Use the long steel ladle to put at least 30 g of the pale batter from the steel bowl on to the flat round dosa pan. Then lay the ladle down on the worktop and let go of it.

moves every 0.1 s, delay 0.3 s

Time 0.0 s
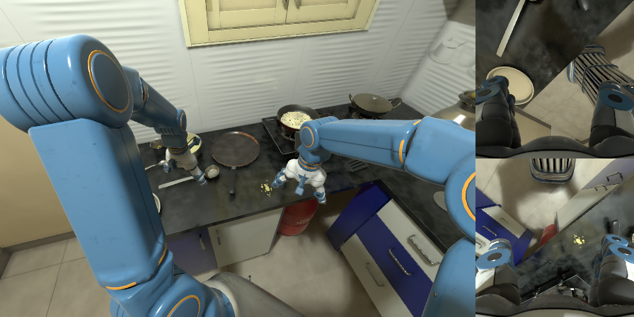C547 R544624334500600500413500549115t500428616i515570617m485570617e561534268 L452632356500600500587500451114t500572616i515429617m485429617e450524299

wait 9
L499501501i500501500m500501500
L495507507501504501500t500495500i500506500m500506500
L491514514502508502500t500488500i500512500m500512500
L486521521504512503500t500488500i500511500m500511500
L483525527505514504500t500490499i500511499m500511499
L481527528505515504500t500490499i500511499m500511499
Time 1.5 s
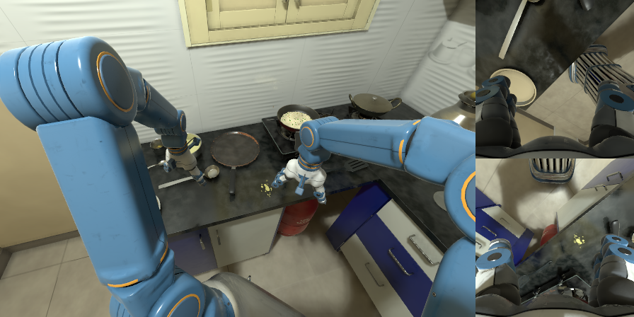C547 R544624334500600500413500549115t500428616i515570617m485570617e561534268 L450635359498600501584502446109t500567617i515435618m485435618e452526303

L482529528505515503500t500489500i500511500m500511500
L482530528506515503500t500488498i500512497m500512497
L481532527506515503500t500488496i500512495m500512495
L482533527506515502500t500488494i500513493m500513493
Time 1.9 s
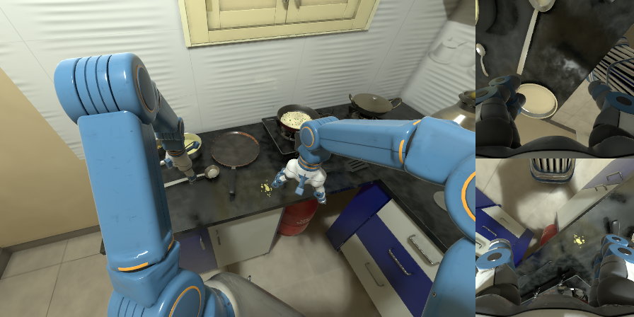C547 R544624334500600500413500549115t500428616i515570617m485570617e561534268 L442647371494599509569510429083t500554616i515449617m485449617e452535315

L483534526506514501500t500487493i500513494m500513494
L483534526506514501500t500488495i500512496m500512496
L483533525506514501500t500499500i500501500m500501500
L485529521505511501500t500494497i500505498m500505498
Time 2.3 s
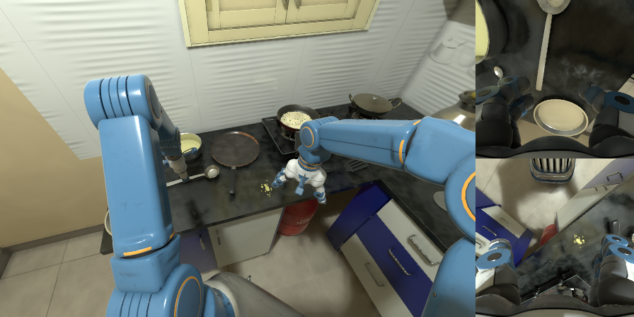C547 R544624334500600500413500549115t500428616i515570617m485570617e561534268 L434662384494598518551519416053t500540611i515463611m485463611e446548326

L489523516505508501500t500498499i500503499m500503499
R500499499 L493515511504506500500i500504499m500504499
L495509507502504500500t500498499i500501500m500501500
L497505504501503500500t500492497i500505498m500505498
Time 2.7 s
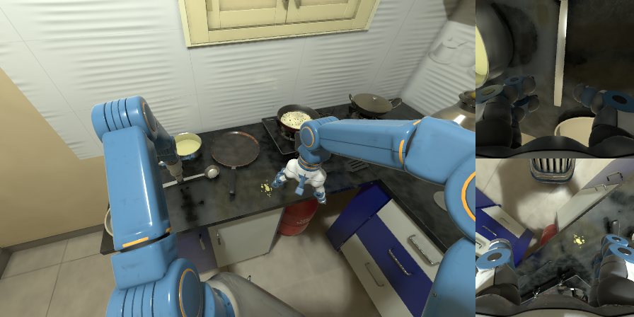C547 R544624334500600500413500549115t500428616i515570617m485570617e561534268 L428675393497596526536526410041t500533608i515469609m485469609e439562332

L499502502t500499500i500501500m500501500
Lt500496499i500504499m500504499
Lt500501501i500499501m500499501
Lt500501501
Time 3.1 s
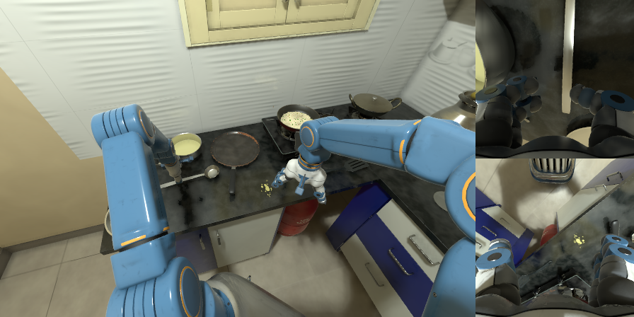C547 R544624334500600500413500549115t500428616i515570617m485570617e561534268 L427678395498596528531527409033t500529606i515473608m485473608e436566332

hold
L500501499
L502509498
L504517497
L504523497
L503525498
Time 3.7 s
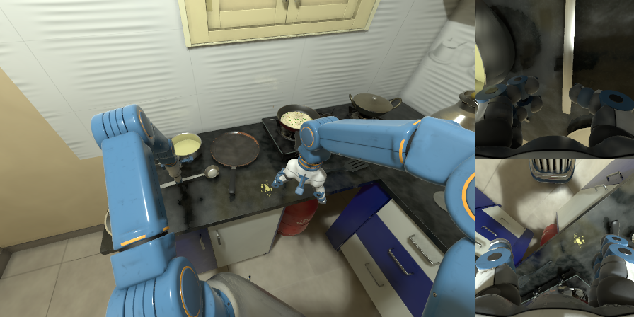C547 R544624334500600500413500549115t500428616i515570617m485570617e561534268 L427680395498596528532527409035t500530608i515472609m485472609e436567333

L502522498
L501517499
L500512499
L499510500
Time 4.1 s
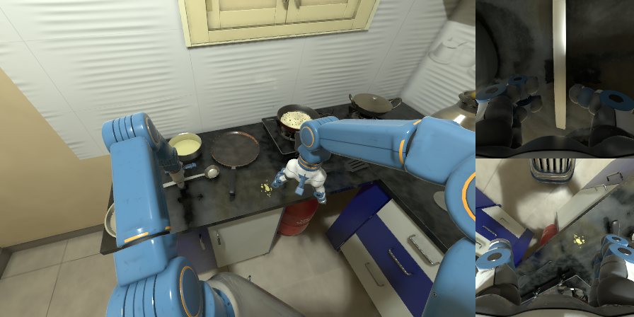C547 R544624334500600500413500549115t500428616i515570617m485570617e561534268 L429690394498596528532527409035t500530608i515472609m485472609e437574336

L499509500
Lt500504503
Lt500505504
L498507502501501500500t500506505
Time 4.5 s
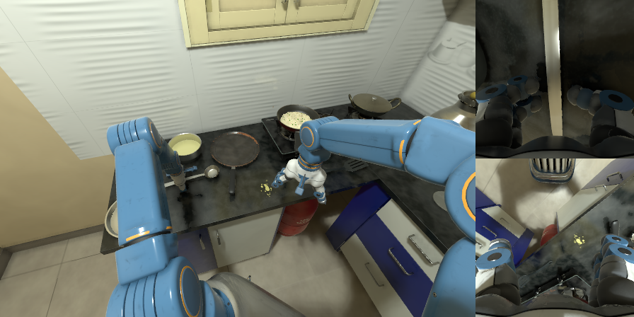C547 R544624335500600500413500549115t500428616i515570617m485570617e561534269 L429693394498596528532527409032t500527605i515472609m485472609e436576337

hold
Lt500507506
Lt500503505i500503500m500503500
Lt500499503i500505500m500505500
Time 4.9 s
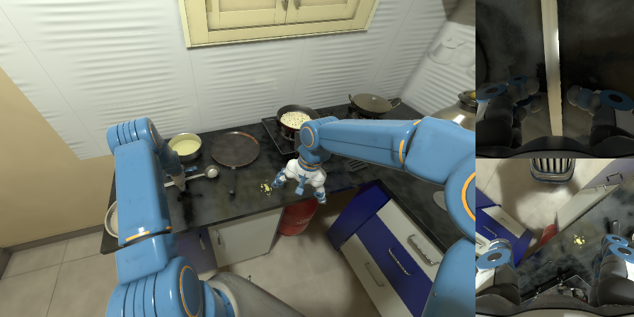C547 R544624335500600500413500549115t500428616i515570617m485570617e561534269 L429693395498596528531527409033t500527605i515472609m485472609e436576337

L499508501t500498502
Lt500498502i500505500m500505500
Lt500498503i500505500m500505500
Lt500499503i500505500m500505500
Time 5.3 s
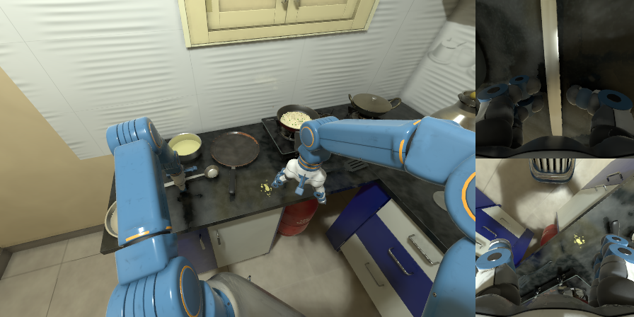C547 R544624335500600500413500549115t500428616i515570617m485570617e561534269 L429693394498596528531527409027t500525605i515475609m485475609e436576337

Lt500499503i500505500m500505500
Lt500499503i500505500m500505500
Lt500499503i500505500m500505500
Lt500504503m500500499
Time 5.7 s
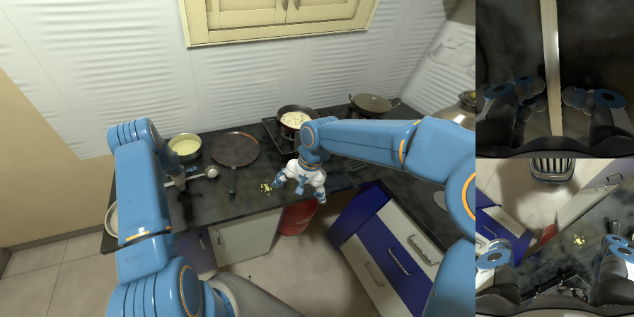C547 R544624334500600500413500549115t500428616i515570617m485570617e561534268 L429693394498596528531527409017t500520605i515480610m485480610e436577337

Lt500499500i500504497m500504497
Lt500494496i500508494m500509494
Lt500491493i500511491m500512492
Lt500491494m500510493
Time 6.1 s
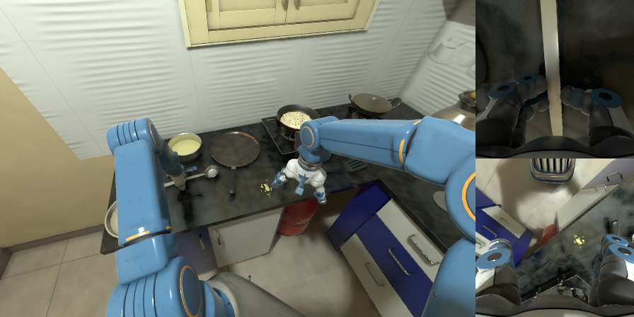C547 R544624334500600500413500549115t500428616i515570617m485570617e561534268 L429693394498596528531528409013t500518605i515483610m485482609e436577337

Lt500492495i500510493m500510493
Lt500493497m500510494
Lt500496499i500506497m500506497
Lt500497500i500504499
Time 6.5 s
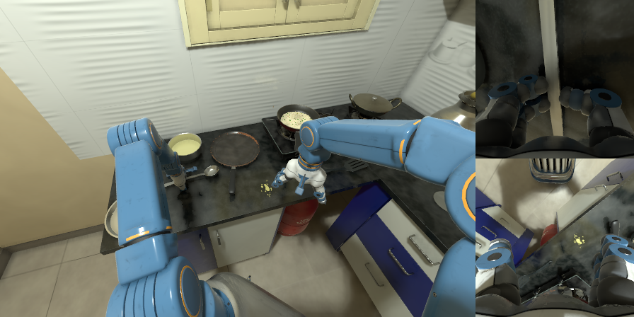C547 R544624334500600500413500549115t500428616i515570617m485570617e561534268 L429694394498596528531527409002t500513601i515488606m485488605e436577336

Lt500497500i500504499m500505498
Lt500496499i500505498m500506497
hold
L500499500500500501500t500495498i500506497m500507496
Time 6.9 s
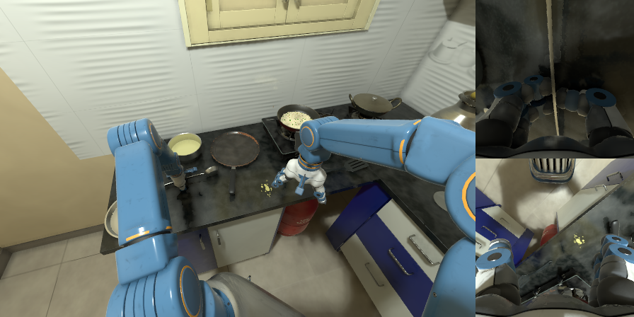C547 R544624334500600500413500549115t500428616i515570617m485570617e561534268 L429694394498596529531528409000t500511602i515490606m485490605e436577337

L500491500503500503500t500495497
L499481500506499505500t500494497i500507496m500507495
L499471500509499508500t500494496i500508495m500508494
L498466501512499510500
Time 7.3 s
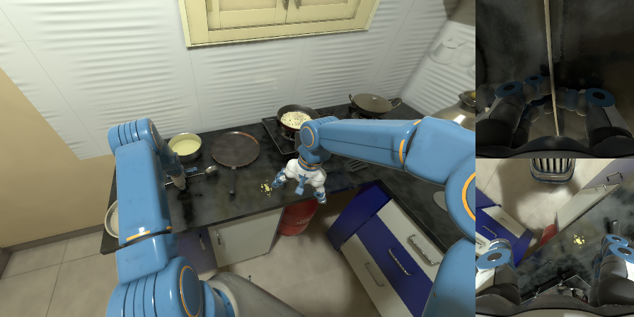C547 R544624334500600500413500549115t500428616i515570617m485570617e561534268 L429693394496595530530530410000t500510603i515491607m485491606e438575336

L495466503514499511500t500494495m500508495
L492468505515499511500i500508494
L491470506515499510500
L491471507515499510500
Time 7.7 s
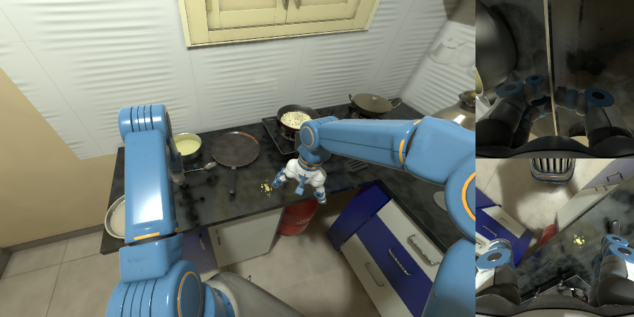C547 R544624334500600500413500549115t500428616i515570617m485570617e561534268 L427679395483587546526549417000t500510603i515491608m485491607e450563336

L490473507515498510500
L489475507515498511500
L488478508514499511500
L487481509514499511500m500509493e520511505
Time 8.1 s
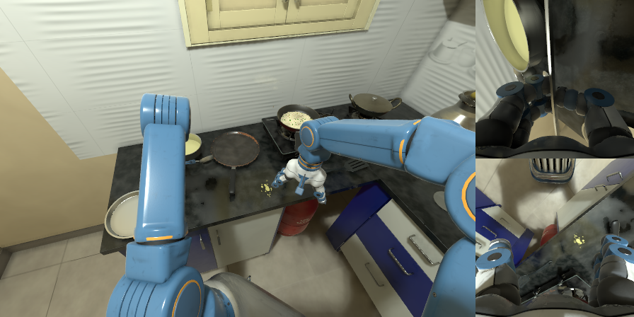C547 R544624334500600500413500549115t500428616i515570617m485570617e561534268 L423666398470570564518570431000t500510603i515491608m485491607e462559335

L486483509514498511500e519517507
L486485511514498512500e514519507
L484488512514498513500e510523508
L483490512513499513500e508528509
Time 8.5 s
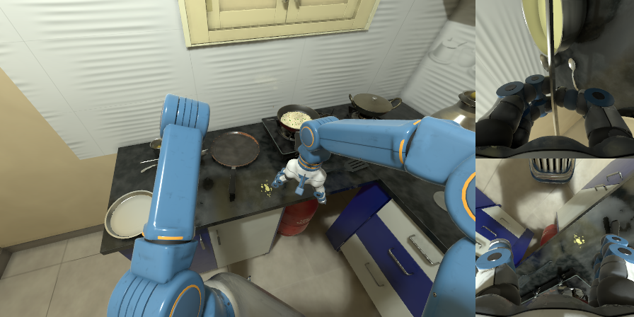C547 R544624334500600500413500549115t500428616i515570617m485570617e561534268 L418657402458549577506586449000t500510603i515491608m485492607e470563336

L482492513513499513500
L482494514513499513500
L482495514512499513500
L482496514512499513500
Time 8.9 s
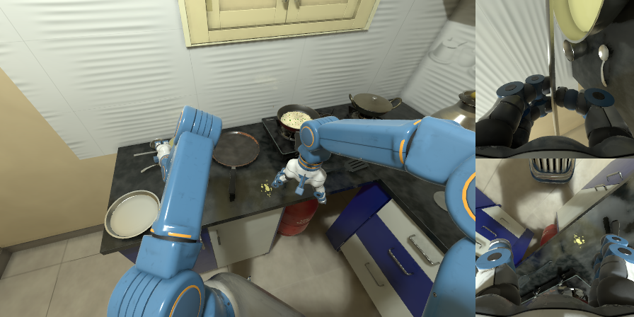C547 R544624334500600500413500549115t500428616i515570617m485570617e561534268 L410653408450523583489594467000t500510603i515491608m485492607e474575340

L485497512510500511500
L489497509507500509500
L492497506505500506500
L495498503504500504500
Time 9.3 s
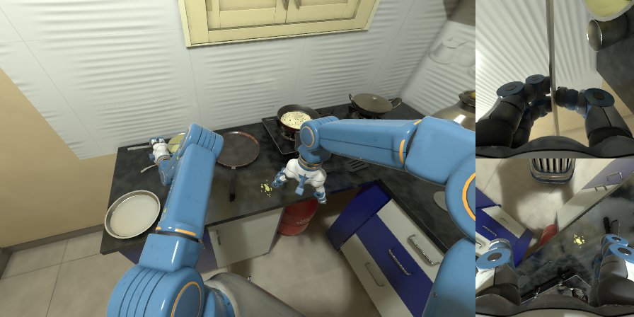C547 R544624334500600500413500549115t500428616i515570617m485570617e561534268 L403651414447499585471594483000t500510603i515492608m485491607e472590343

L497499501
L499500501501500501500i499507496m500510492
hold
hold
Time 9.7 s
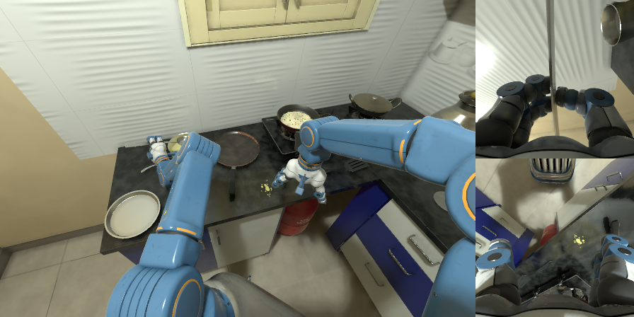C547 R544624334500600500413500549115t500428616i515570617m485570617e561534268 L400650416447490584464593488000t500510603i515492608m485491607e470595343

hold
hold
hold
L499499499
hold
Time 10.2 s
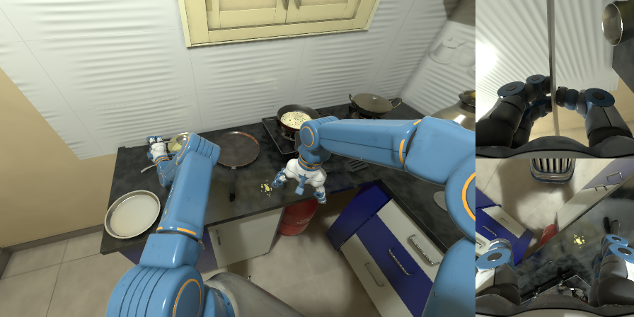C547 R544624334500600500413500549115t500428616i515570617m485570617e561534268 L400650416447489584464592489000t500511603i515492608m485492607e470596343

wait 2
L503501501498500503500
L505503502496499506500
L507506504494499509500
L510508506492499511500
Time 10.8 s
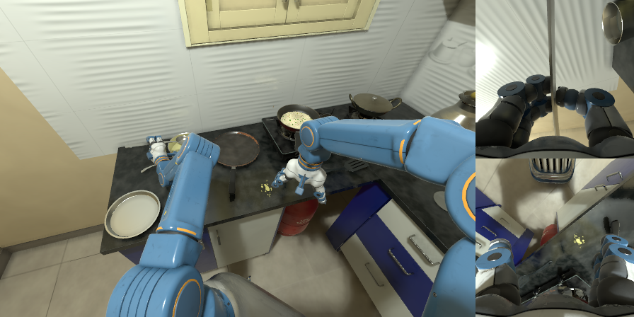C547 R544624334500600500413500549115t500428616i515570617m485570617e561534268 L400650416447489584463592488000t500511603i515492608m485492607e470596343

L511510507492499511500
L511511506492499511500
L509515505494499508500
L507519504497499504500
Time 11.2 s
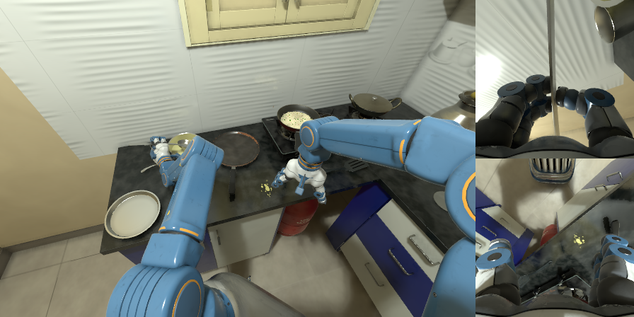C547 R544624334500600500413500549115t500428616i515570617m485570617e561534268 L404654418447490584450584479000t500511603i515492608m485492607e473600343

L503518502
L501514501
L501509500501501499500
L501505500
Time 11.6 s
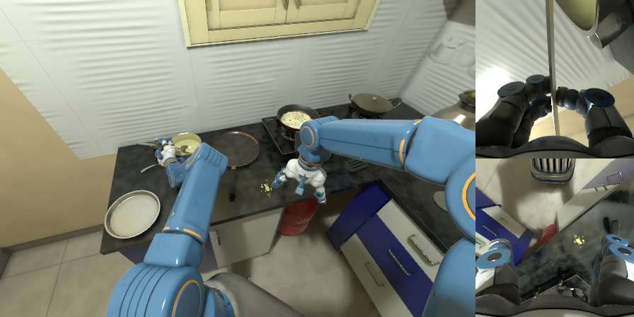C547 R544624334500600500413500549115t500428616i515570617m485570617e561534268 L407661421447491584442576472000t500511603i515492609m485492607e474607342

L500502500501500499500
L500501500
L500500500500500499500
L501500500500500499500
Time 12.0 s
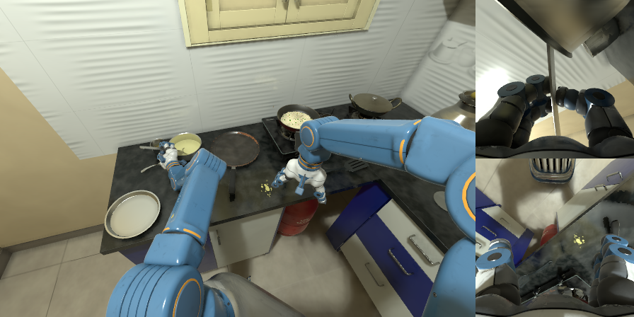C547 R544624334500600500413500549115t500428616i515570617m485570617e561534268 L408665421448491585443577473000t500511603i515492609m485492607e473610342

L501500500501500499500
L500500500501500498500
L498500498503500496500
L496499496505500493500
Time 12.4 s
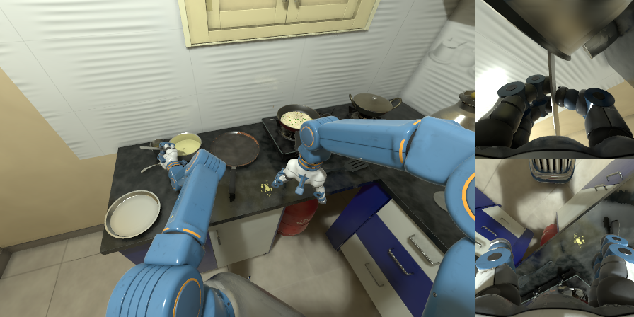C547 R544624334500600500413500549115t500428616i515570617m485570617e561534268 L408665421447491584444578473000t500511603i515492609m485492607e473610342

L495498496506500492500
L495499496507501491500
L493502495509501488500t500493496i500507494m500510491
L491503494511500486500
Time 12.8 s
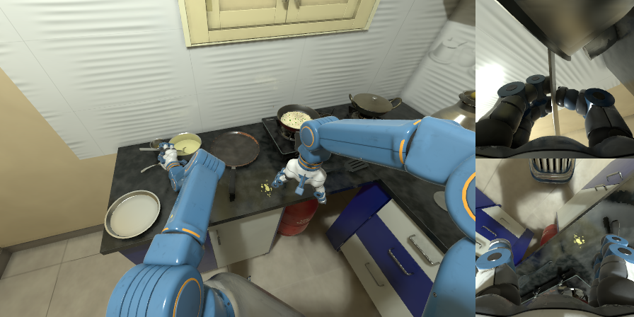C547 R544624334500600500413500549115t500428616i515570617m485570617e561534268 L407665420446490584450584478000t500511603i515492609m485492607e472610342

L492504494512500485500
L494505494511500486500
L496504496510500487500
L496501497508500489500
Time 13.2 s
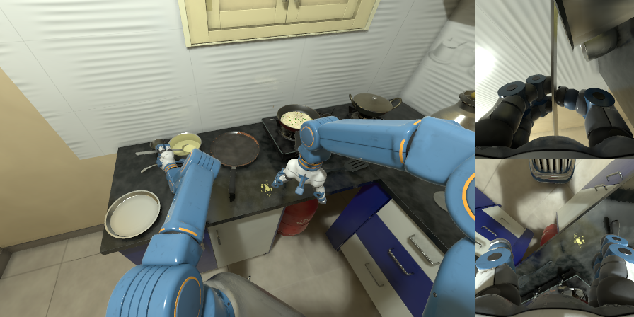C547 R544624334500600500413500549115t500428616i515570617m485570617e561534268 L404666418445489583466594491000t500511604i515492608m485492608e467610342

L496494497505500494500
L497488497
L498489498e505492501
L498493498
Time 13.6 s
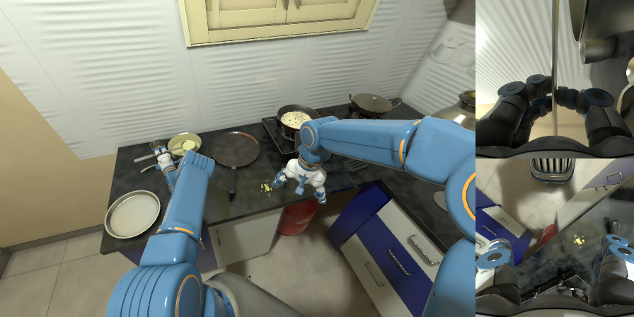C547 R544624334500600500413500549115t500428616i515570617m485570617e561534268 L402668416443488581484599504000t500511604i515492608m485491608e465610343

L499497498i499506495m500511489
hold
hold
hold
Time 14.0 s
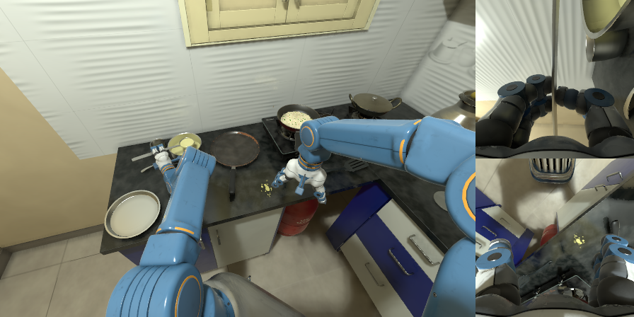C547 R544624334500600500413500549115t500428616i515570617m485570617e561534268 L401664416443487581484599504000t500511604i515492608m485491608e466607343

hold
L499499500
hold
hold
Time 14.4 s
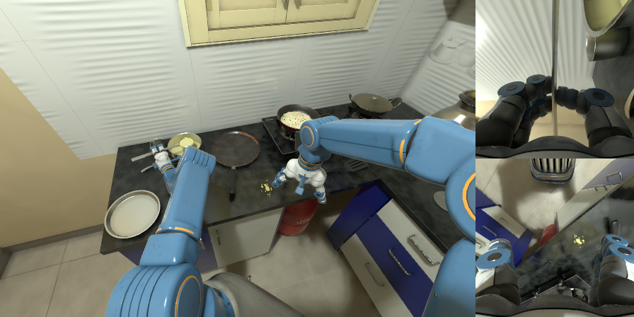C547 R544624334500600500413500549115t500428616i515570617m485570617e561534268 L401664416443487581484599504000t500511604i515492608m485491608e466607343

hold
hold
hold
hold
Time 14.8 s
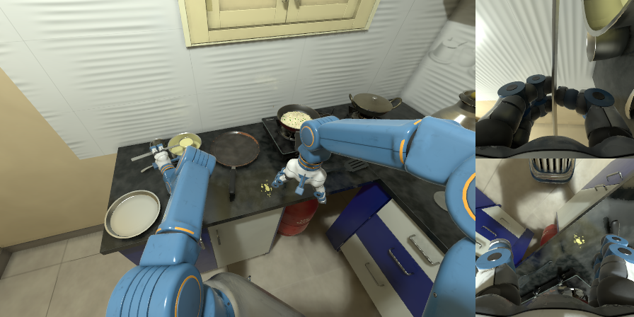C547 R544624334500600500413500549115t500428616i515570617m485570617e561534268 L401663416443487581484599504000t500511604i515492608m485491608e466607343

Li500505496
hold
L500499499500500499500
hold
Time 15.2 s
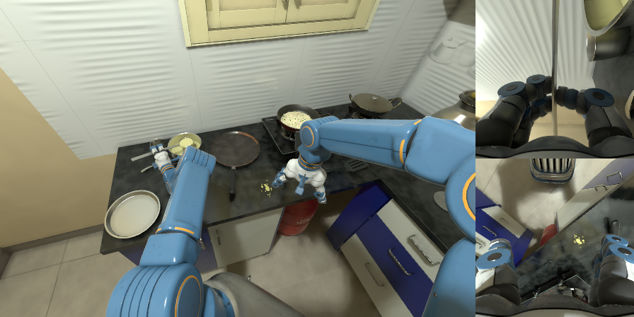C547 R544624334500600500413500549115t500428616i515570617m485570617e561534268 L401663416443487581484599504000t500511604i515492608m485491608e466607343

hold
L500500500
hold
hold
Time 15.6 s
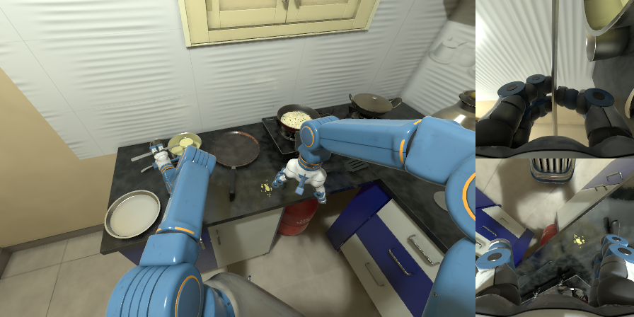C547 R544624334500600500413500549115t500428616i515570617m485570617e561534268 L401663416443488581484599504000t500511604i515492608m485491608e466607343

hold
hold
Li499505496m500512488
hold
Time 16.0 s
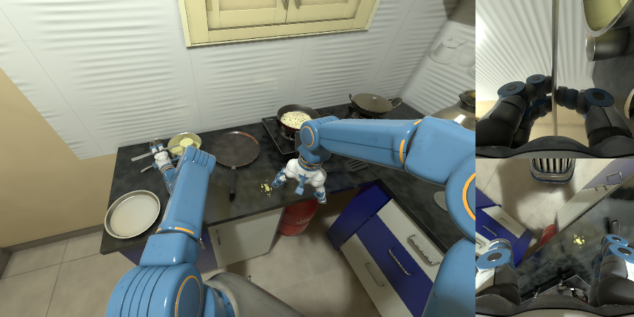C547 R544624334500600500413500549115t500428616i515570617m485570617e561534268 L401664416443488581484599504000t500511604i515492608m485491608e466607343

hold
hold
hold
hold
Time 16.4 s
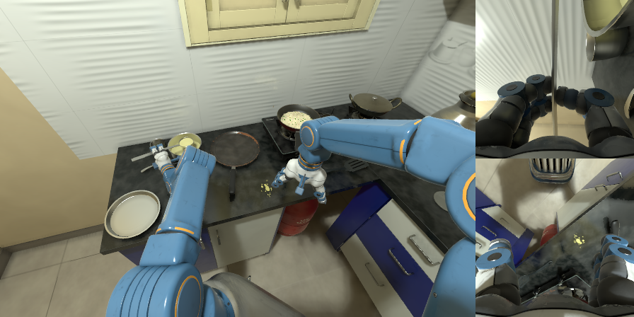C547 R544624334500600500413500549115t500428616i515570617m485570617e561534268 L401664416443488581484599504000t500511604i515492608m485492608e466607343

hold
L505489499
L512480500501499500500
L524480502501500500500
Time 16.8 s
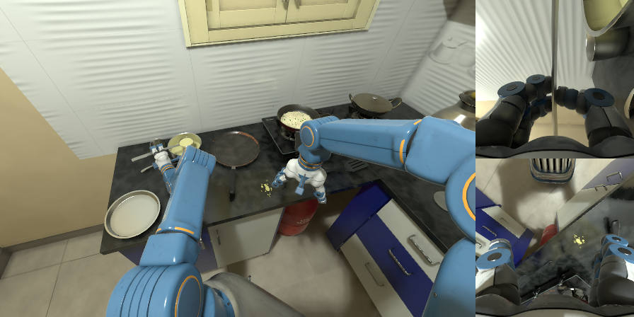C547 R544624334500600500413500549115t500428616i515570617m485570617e561534268 L401664416443488581484599504000t500511604i515492608m485492608e466607343

L535485504500502500500
L543491507500504500500
L545496508501504499500
L546500508501505499500
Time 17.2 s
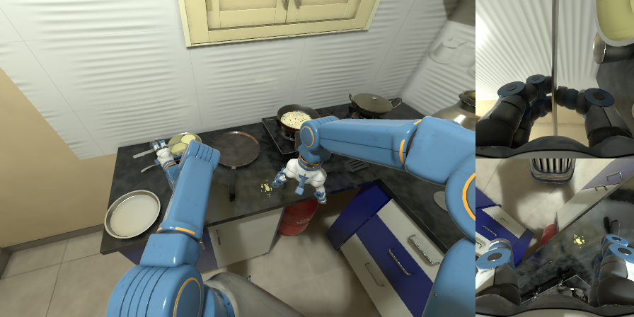C547 R544624334500600500413500549115t500428616i515570617m485570617e561534268 L409657416443487581484599504000t500511604i515492608m485492607e473599343

L548501508500506500500
L548501508500505500500
L546500508500505501500
L540498508497505505500
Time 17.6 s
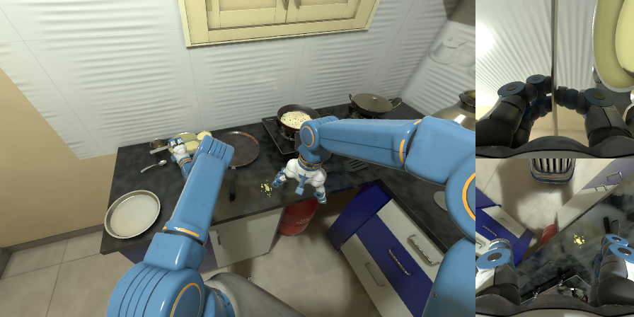C547 R544624334500600500413500549115t500428616i515570617m485570617e561534268 L429656420449487585484599506000t500511604i515492608m485492607e483596341

L532494507494503510500
L521491506493501514500
L513490505492501515500
L511490505492501515500
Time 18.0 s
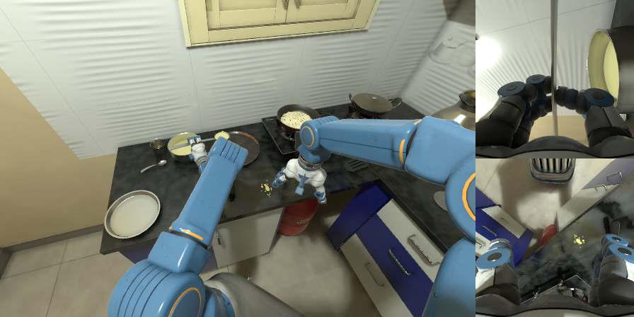C547 R544624334500600500413500549115t500428616i515570617m485570617e561534268 L448655423456488589479598503000t500511604i515492608m485492607e492595339

L511491506492500515500
L513491506492500515500
L514490507492500515500
L516490508492500515500
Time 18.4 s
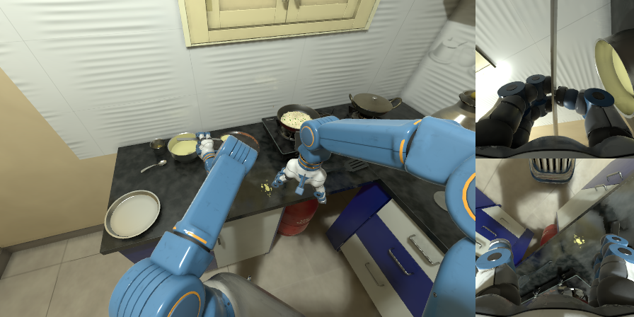C547 R544624334500600500413500549115t500428616i515570617m485570617e561534268 L455651426460489591456590492000t500511604i515492608m485492607e496593337

L517490508492500515500
L518490509492500515500
L518489510492500516500
L520490510492500516500
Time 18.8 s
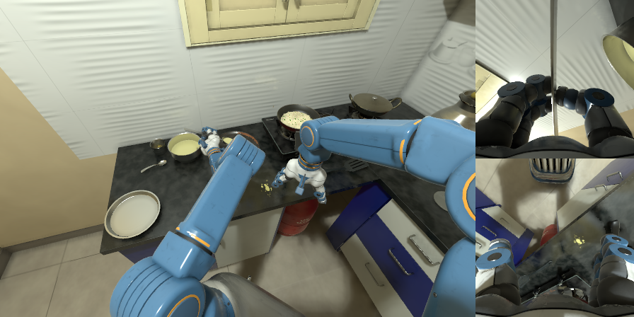C547 R544624334500600500413500549115t500428616i515570617m485570617e561534268 L461647429463491592436575481000t500511604i515492609m485492607e501591335

L521490510492500515500i500506497m500513488
L521491510492500515500
L522492511492500515500
L523494511492500515500
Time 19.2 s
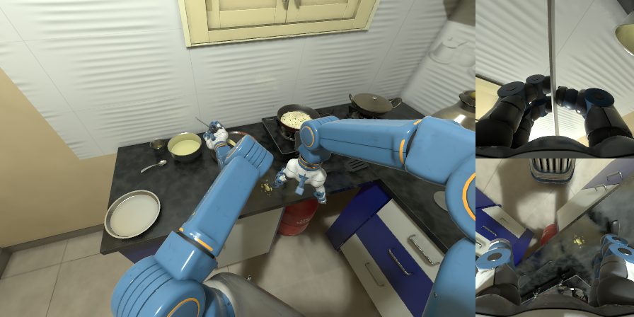C547 R544624334500600500413500549115t500428616i515570617m485570617e561534268 L470643434465493593420553473000t500511604i515492609m485492607e505590332

L523495511492500516500
L523496512492500516500i500508495m500512489
L523498512492500515500
L519500510493500513500
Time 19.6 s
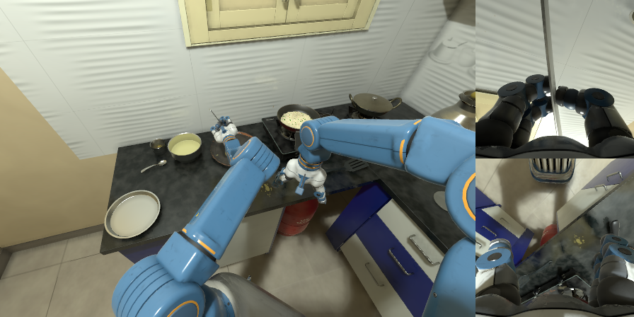C547 R544624334500600500413500549115t500428616i515570617m485570617e561534268 L480640439466497594410529468000t500511604i515491610m485493607e508591331

L515500507494500510500
L511500505496500507500
L507500503498500505500
L504500502499500503500
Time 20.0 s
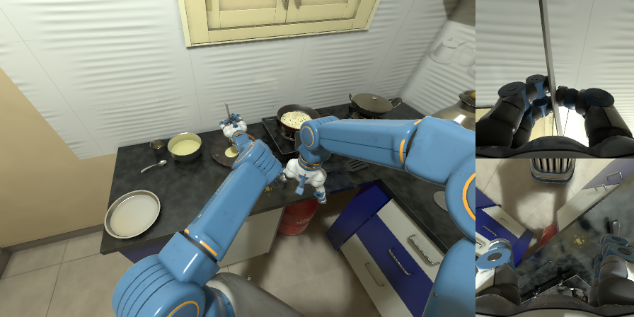C547 R544624334500600500413500549115t500428616i515570617m485570617e561534268 L489640444466500594406505466000t500511605i515491610m484493607e509594331

L502499501499500502500t500492494i500509493
L501499500
L501499500
hold
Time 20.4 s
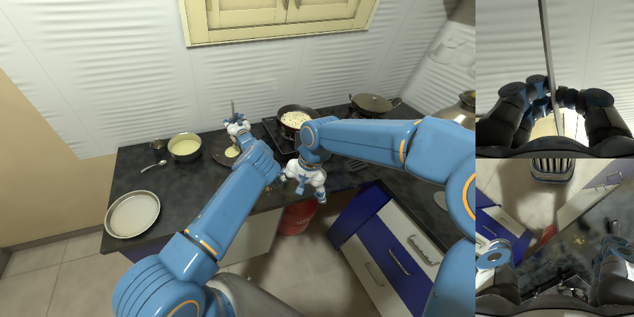C547 R544624334500600500413500549115t500428616i515570617m485570617e561534268 L492640445466501594406498466000t500511605i515491610m484493607e508595331

L500500500500500501500
Lm500511490
hold
hold
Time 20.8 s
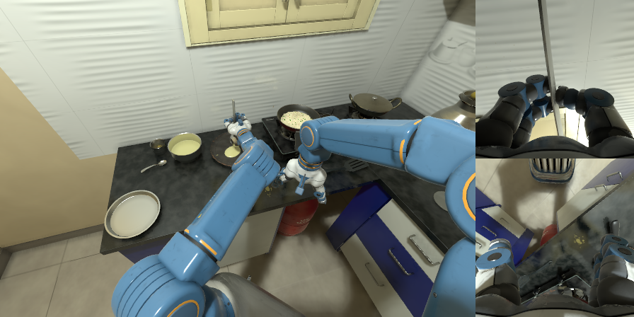C547 R544624334500600500413500549115t500428616i515570617m485570617e561534268 L493640446466501594406497466000t500511605i515491610m484493607e508595331

hold
hold
hold
hold
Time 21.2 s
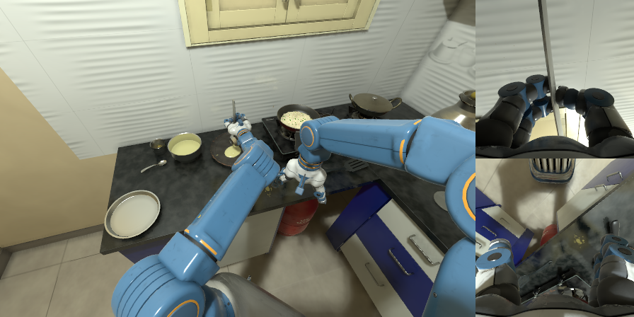C547 R544624334500600500413500549115t500428616i515570617m485570617e561534268 L493640446466500594406496466000t500511605i515491610m484493607e508596331

hold
hold
hold
hold
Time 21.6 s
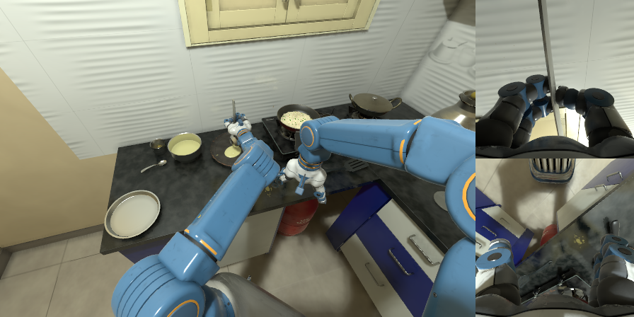C547 R544624334500600500413500549115t500428616i515570617m485570617e561534268 L493640446466500594406496466000t500511605i515491610m484493607e508595331

hold
hold
Li501509492m500510490
hold
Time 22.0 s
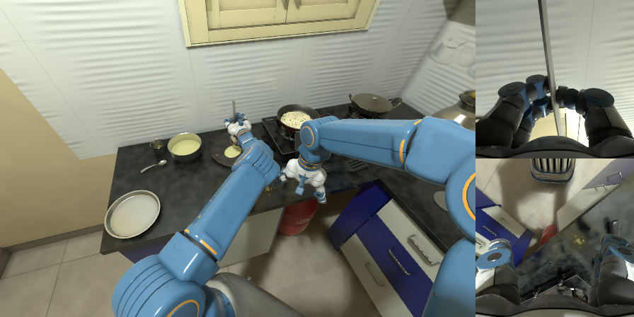C547 R544624334500600500413500549115t500428616i515570617m485570617e561534268 L493640446466500594406496466000t500511605i515491610m484493607e508595331

hold
hold
hold
hold
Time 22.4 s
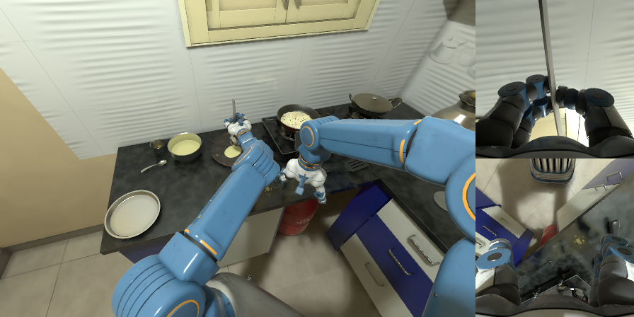C547 R544624334500600500413500549115t500428616i515570617m485570617e561534268 L493640446466500594406496466000t500511605i515491610m484493607e508595331

hold
hold
hold
hold
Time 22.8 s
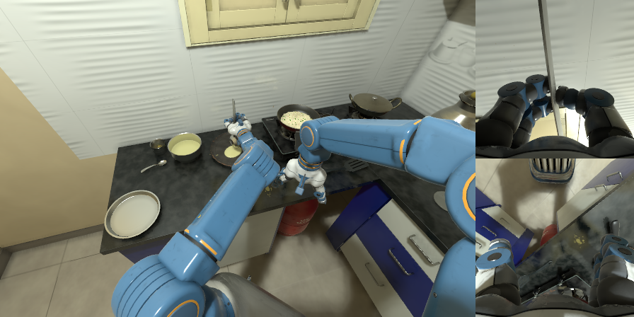C547 R544624334500600500413500549115t500428616i515570617m485570617e561534268 L493640446466500594406496466000t500511605i515491610m484493607e508595331

hold
hold
hold
hold
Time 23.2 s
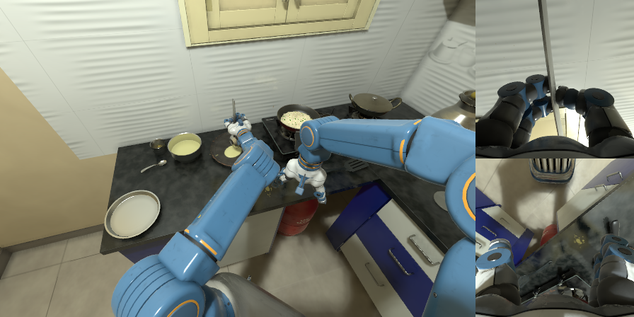C547 R544624334500600500413500549115t500428616i515570617m485570617e561534268 L493640446466500594406496466000t500511605i515491610m484493607e508595331

hold
hold
hold
Li501510492m501510491
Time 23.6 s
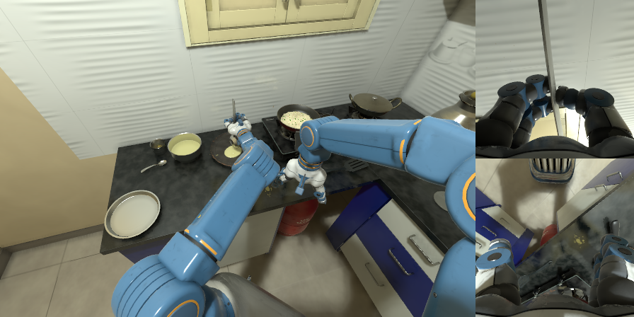C547 R544624334500600500413500549115t500428616i515570617m485570617e561534268 L493640446466500594406496466000t500511605i515491610m484493607e508595331

hold
L499499498500500499500
L494499494503499496500
L488498488506498493500
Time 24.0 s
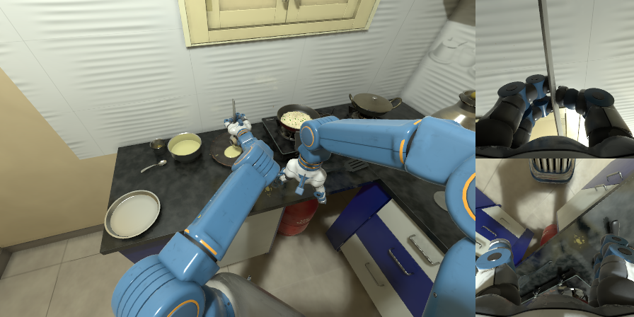C547 R544624334500600500413500549115t500428616i515570617m485570617e561534268 L493640446466500594406496466000t500511605i515491610m485493607e508595331

L483499483509498490500e510499494
L480500479512497487500e510500493
L478503478512497486500e505500497
L478504479511497485500
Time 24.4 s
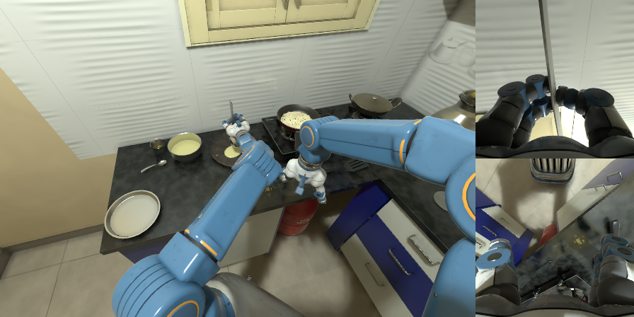C547 R544624334500600500413500549115t500428616i515570617m485570617e561534268 L489640442464497593407506464000t500511605i515491610m485493608e511594329

L475505478509496484500
L473507477508495484500
L472507477506495483500
L471508478504496482500
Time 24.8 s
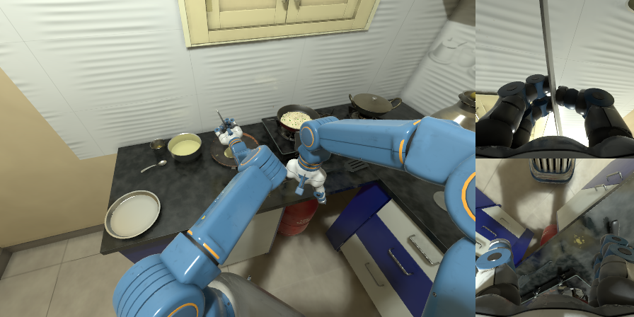C547 R544624334500600500413500549115t500428616i515570617m485570617e561534268 L479642433458491590413532463000t500511605i515491610m485493608e512593328

L470509479502497482500
L469510479501497482500
L469510480499497481500
L470510482497498481500
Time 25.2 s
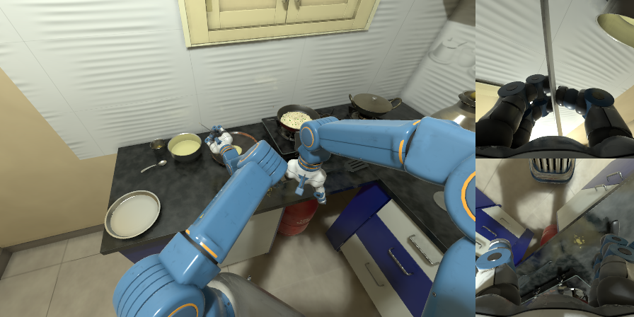C547 R544624334500600500413500549115t500428616i515570617m485570617e561534268 L467646423451496587427557462000t500511605i515492610m485493608e511587329

L471510483495499482500
L471511483494499482500
L472512485494500482500
L473512486493501483500
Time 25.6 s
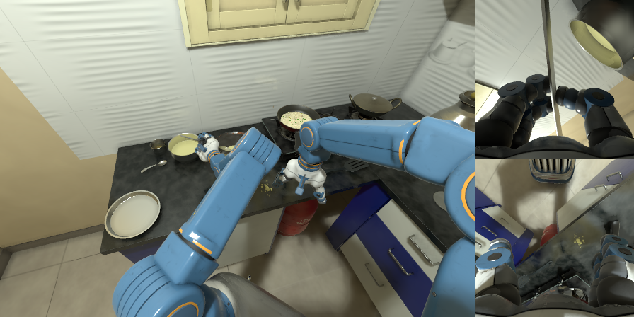C547 R544624334500600500413500549115t500428616i515570617m485570617e561534268 L453650414449513585447574457000t500511605i515492610m485493608e503578332

L475513487492501483500
L476514489491502483500
L478516490490502484500
L480517491490503484500
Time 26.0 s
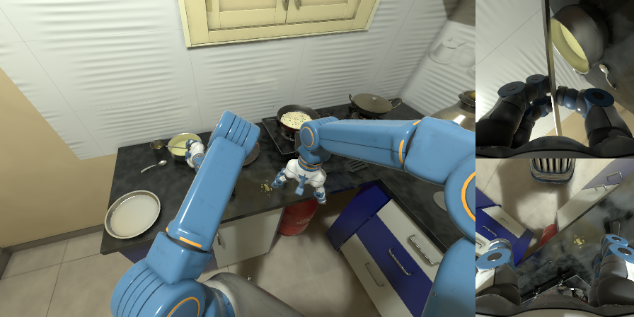C547 R544624334500600500413500549115t500428616i515570617m485570617e561534268 L441656408456535583468580449000t500511605i515492610m485493608e488568335

L482519492490503484500
L484520493490503484500
L487524494490503484500
L490529496489503484500
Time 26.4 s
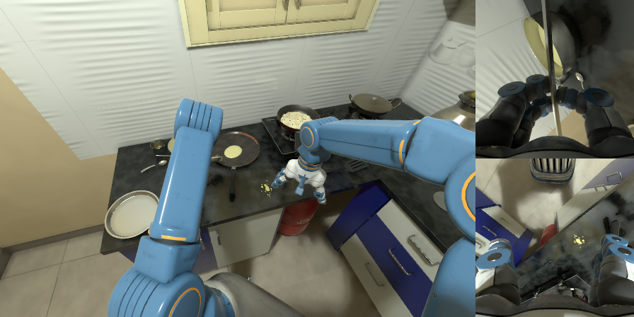C547 R544624334500600500413500549115t500428616i515570617m485570617e561534268 L432663404469556577486577438000t500511605i515492610m485493608e467563336

L494534498489502485500
L497537500490501486500
L500533500493501489500
L500525500496501492500
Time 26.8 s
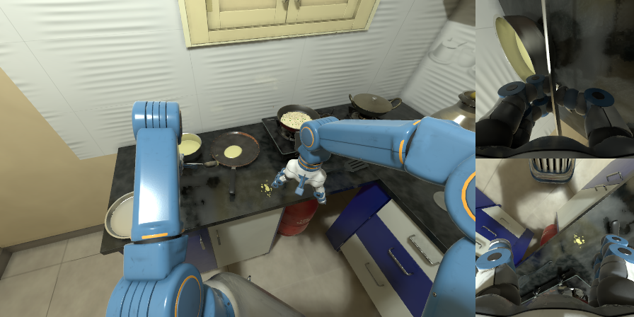C547 R544624334500600500413500549115t500428616i515570617m485570617e561534268 L427676402487573567501568427000t500511605i515492610m485493608e446567336

L500516500
L500509499499500499500
L502504499
L501501500500500499500
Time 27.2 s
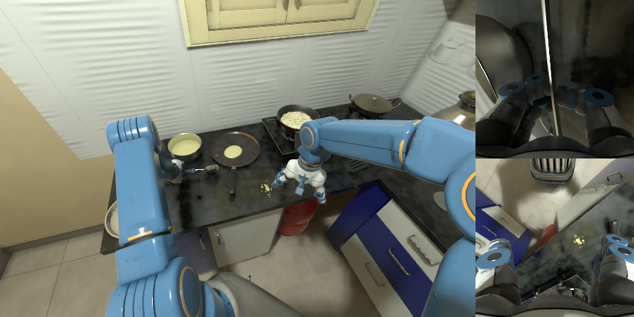C547 R544624334500600500413500549115t500428616i515570617m485570617e561534268 L426689402499580560509560420000t500511605i515492610m485493608e435577336

hold
hold
hold
hold
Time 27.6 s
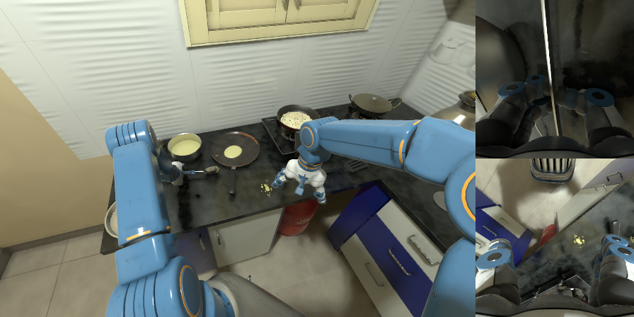C547 R544624334500600500413500549115t500428616i515570617m485570617e561534268 L426691402499580560510559420000t500511605i515492610m485493608e434578336

Lt500495496i500507494m500507494
L499498499t500498499i500502498m500502498
Lt500501500i500499499m500499499
L500498500t500501500i500498499m500498499
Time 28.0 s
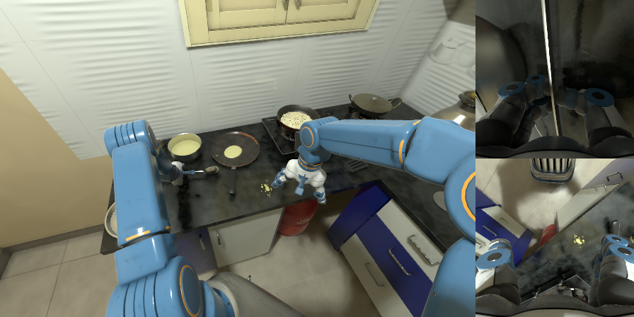C547 R544624334500600500413500549115t500428616i515570617m485570617e561534268 L426691402499580560510559420000t500511605i515492610m485493608e434578336

L501498500t500502500i500497499
L500498500t500502500i500497499m500498499
L500498499t500507500i500492499m500492500
L500498499t500514501i500487500m500483502
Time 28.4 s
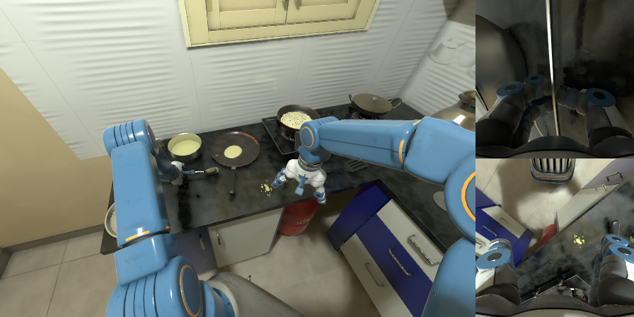C547 R544624334500600500413500549115t500428616i515570617m485570617e561534268 L426690402500580560510559420000t500513605i515490609m485490608e434577336

L500498500t500523501i500482501m500482501
L500498500t500525503i500480503m500482503
L500498499t500517504i500483503m500483503
L500497499t500508504m500488503
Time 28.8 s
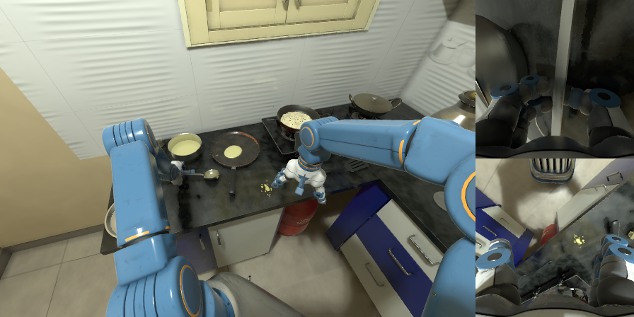C547 R544624334500600500413500549115t500428616i515570617m485570617e561534268 L426689402500580560510559420018t500522606i515481608m485481609e434576335

L500498497t500505503
L500497495t500504503
L500493493t500505502
L500488491
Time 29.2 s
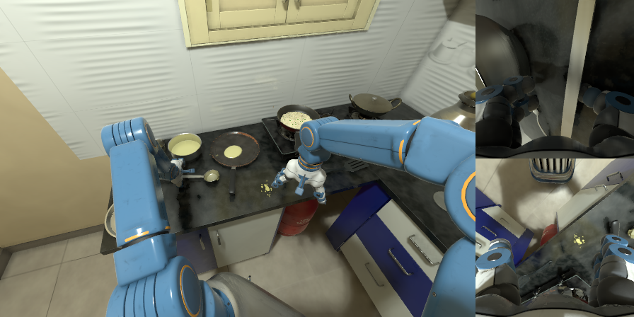C547 R544624334500600500413500549115t500428616i515570617m485570617e561534268 L426688402500580560510560420052t500539610i515464611m485464612e434575335

L500482488t500499499
L501478485
L502473483501500500500
L502467481503500501500t500498499
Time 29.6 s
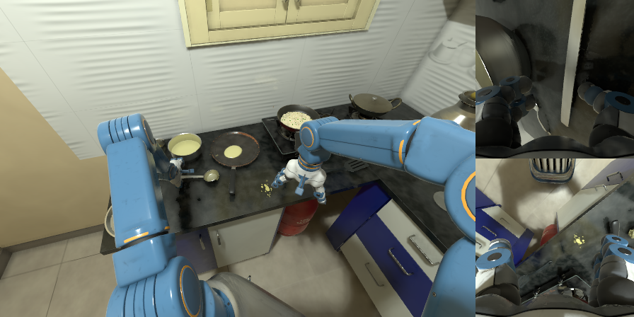C547 R544624334500600500413500549115t500428616i515570617m485570617e561534268 L426684398500580560510559420058t500543612i515462612m485462612e434569333

L502463480503500501500
L502462480503500500500
L502469484503500500500
L501478489502500500500
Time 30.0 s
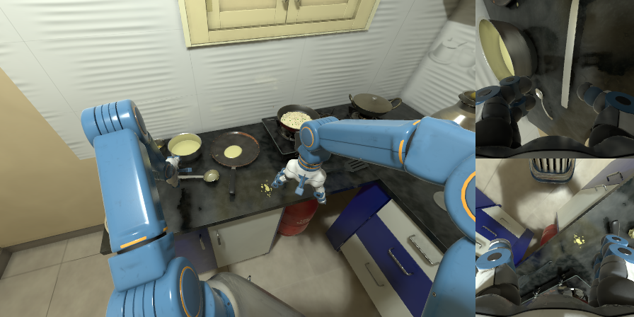C547 R544624334500600500413500549115t500428616i515570617m485570617e561534268 L427671391499578562509562422056t500541611i515462612m485462612e436555326

L501489495
hold
L500500500
hold
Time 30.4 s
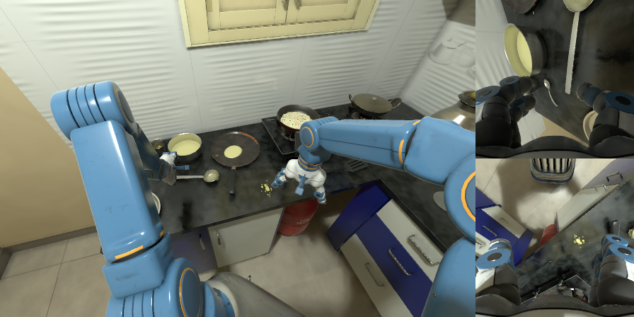C547 R544624334500600500413500549115t500428616i515570617m485570617e561534268 L428658385499576565509565424055t500540610i515462612m485462612e436546320

hold
hold
hold
hold
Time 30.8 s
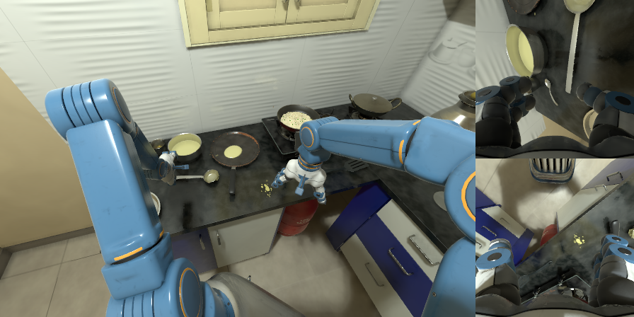C547 R544624334500600500413500549115t500428616i515570617m485570617e561534268 L428658384499576565509565424055t500540610i515462612m485462612e436546320

hold
hold
hold
hold
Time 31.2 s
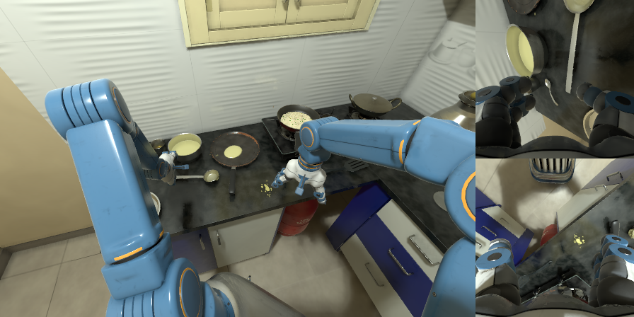C547 R544624334500600500413500549115t500428616i515570617m485570617e561534268 L428658384499576565509565424055t500540610i515462612m485462612e436546320

hold
hold
hold
hold
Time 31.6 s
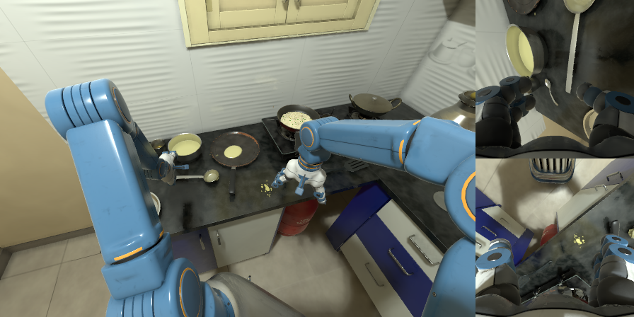C547 R544624334500600500413500549115t500428616i515570617m485570617e561534268 L428658384499576565509565424055t500540610i515462612m485462612e436546320

hold
hold
hold
hold
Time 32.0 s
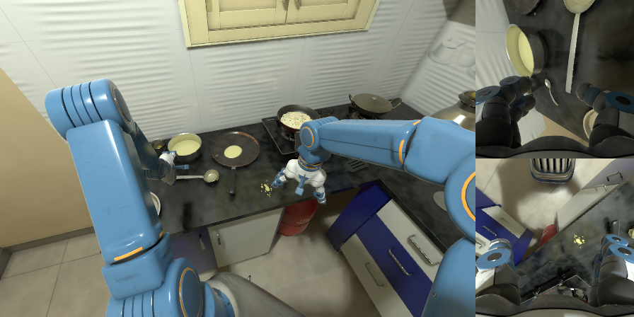C547 R544624334500600500413500549115t500428616i515570617m485570617e561534268 L428658384499576565509565424055t500540610i515462612m485462612e436546320

hold
hold
hold
hold
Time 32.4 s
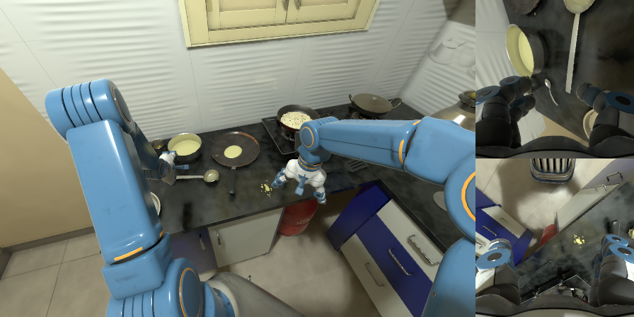C547 R544624334500600500413500549115t500428616i515570617m485570617e561534268 L428658384499576565509565424055t500540610i515462612m485462612e436546320

hold
hold
hold
hold
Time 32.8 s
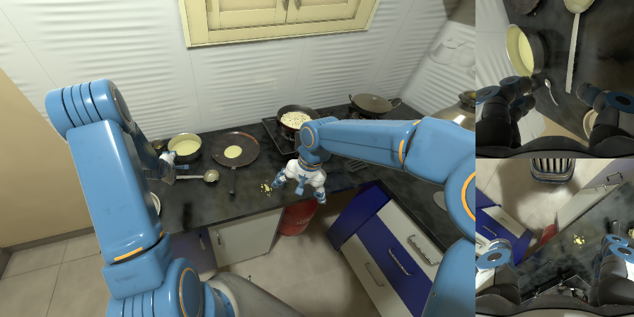C547 R544624334500600500413500549115t500428616i515570617m485570617e561534268 L428658384499576565509565424055t500540610i515462612m485462612e436546320

hold
hold
hold
hold
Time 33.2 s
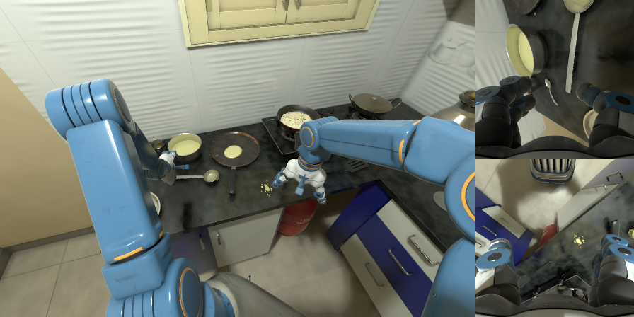C547 R544624334500600500413500549115t500428616i515570617m485570617e561534268 L428658384499576565509565424055t500540610i515462612m485462612e436546320

done
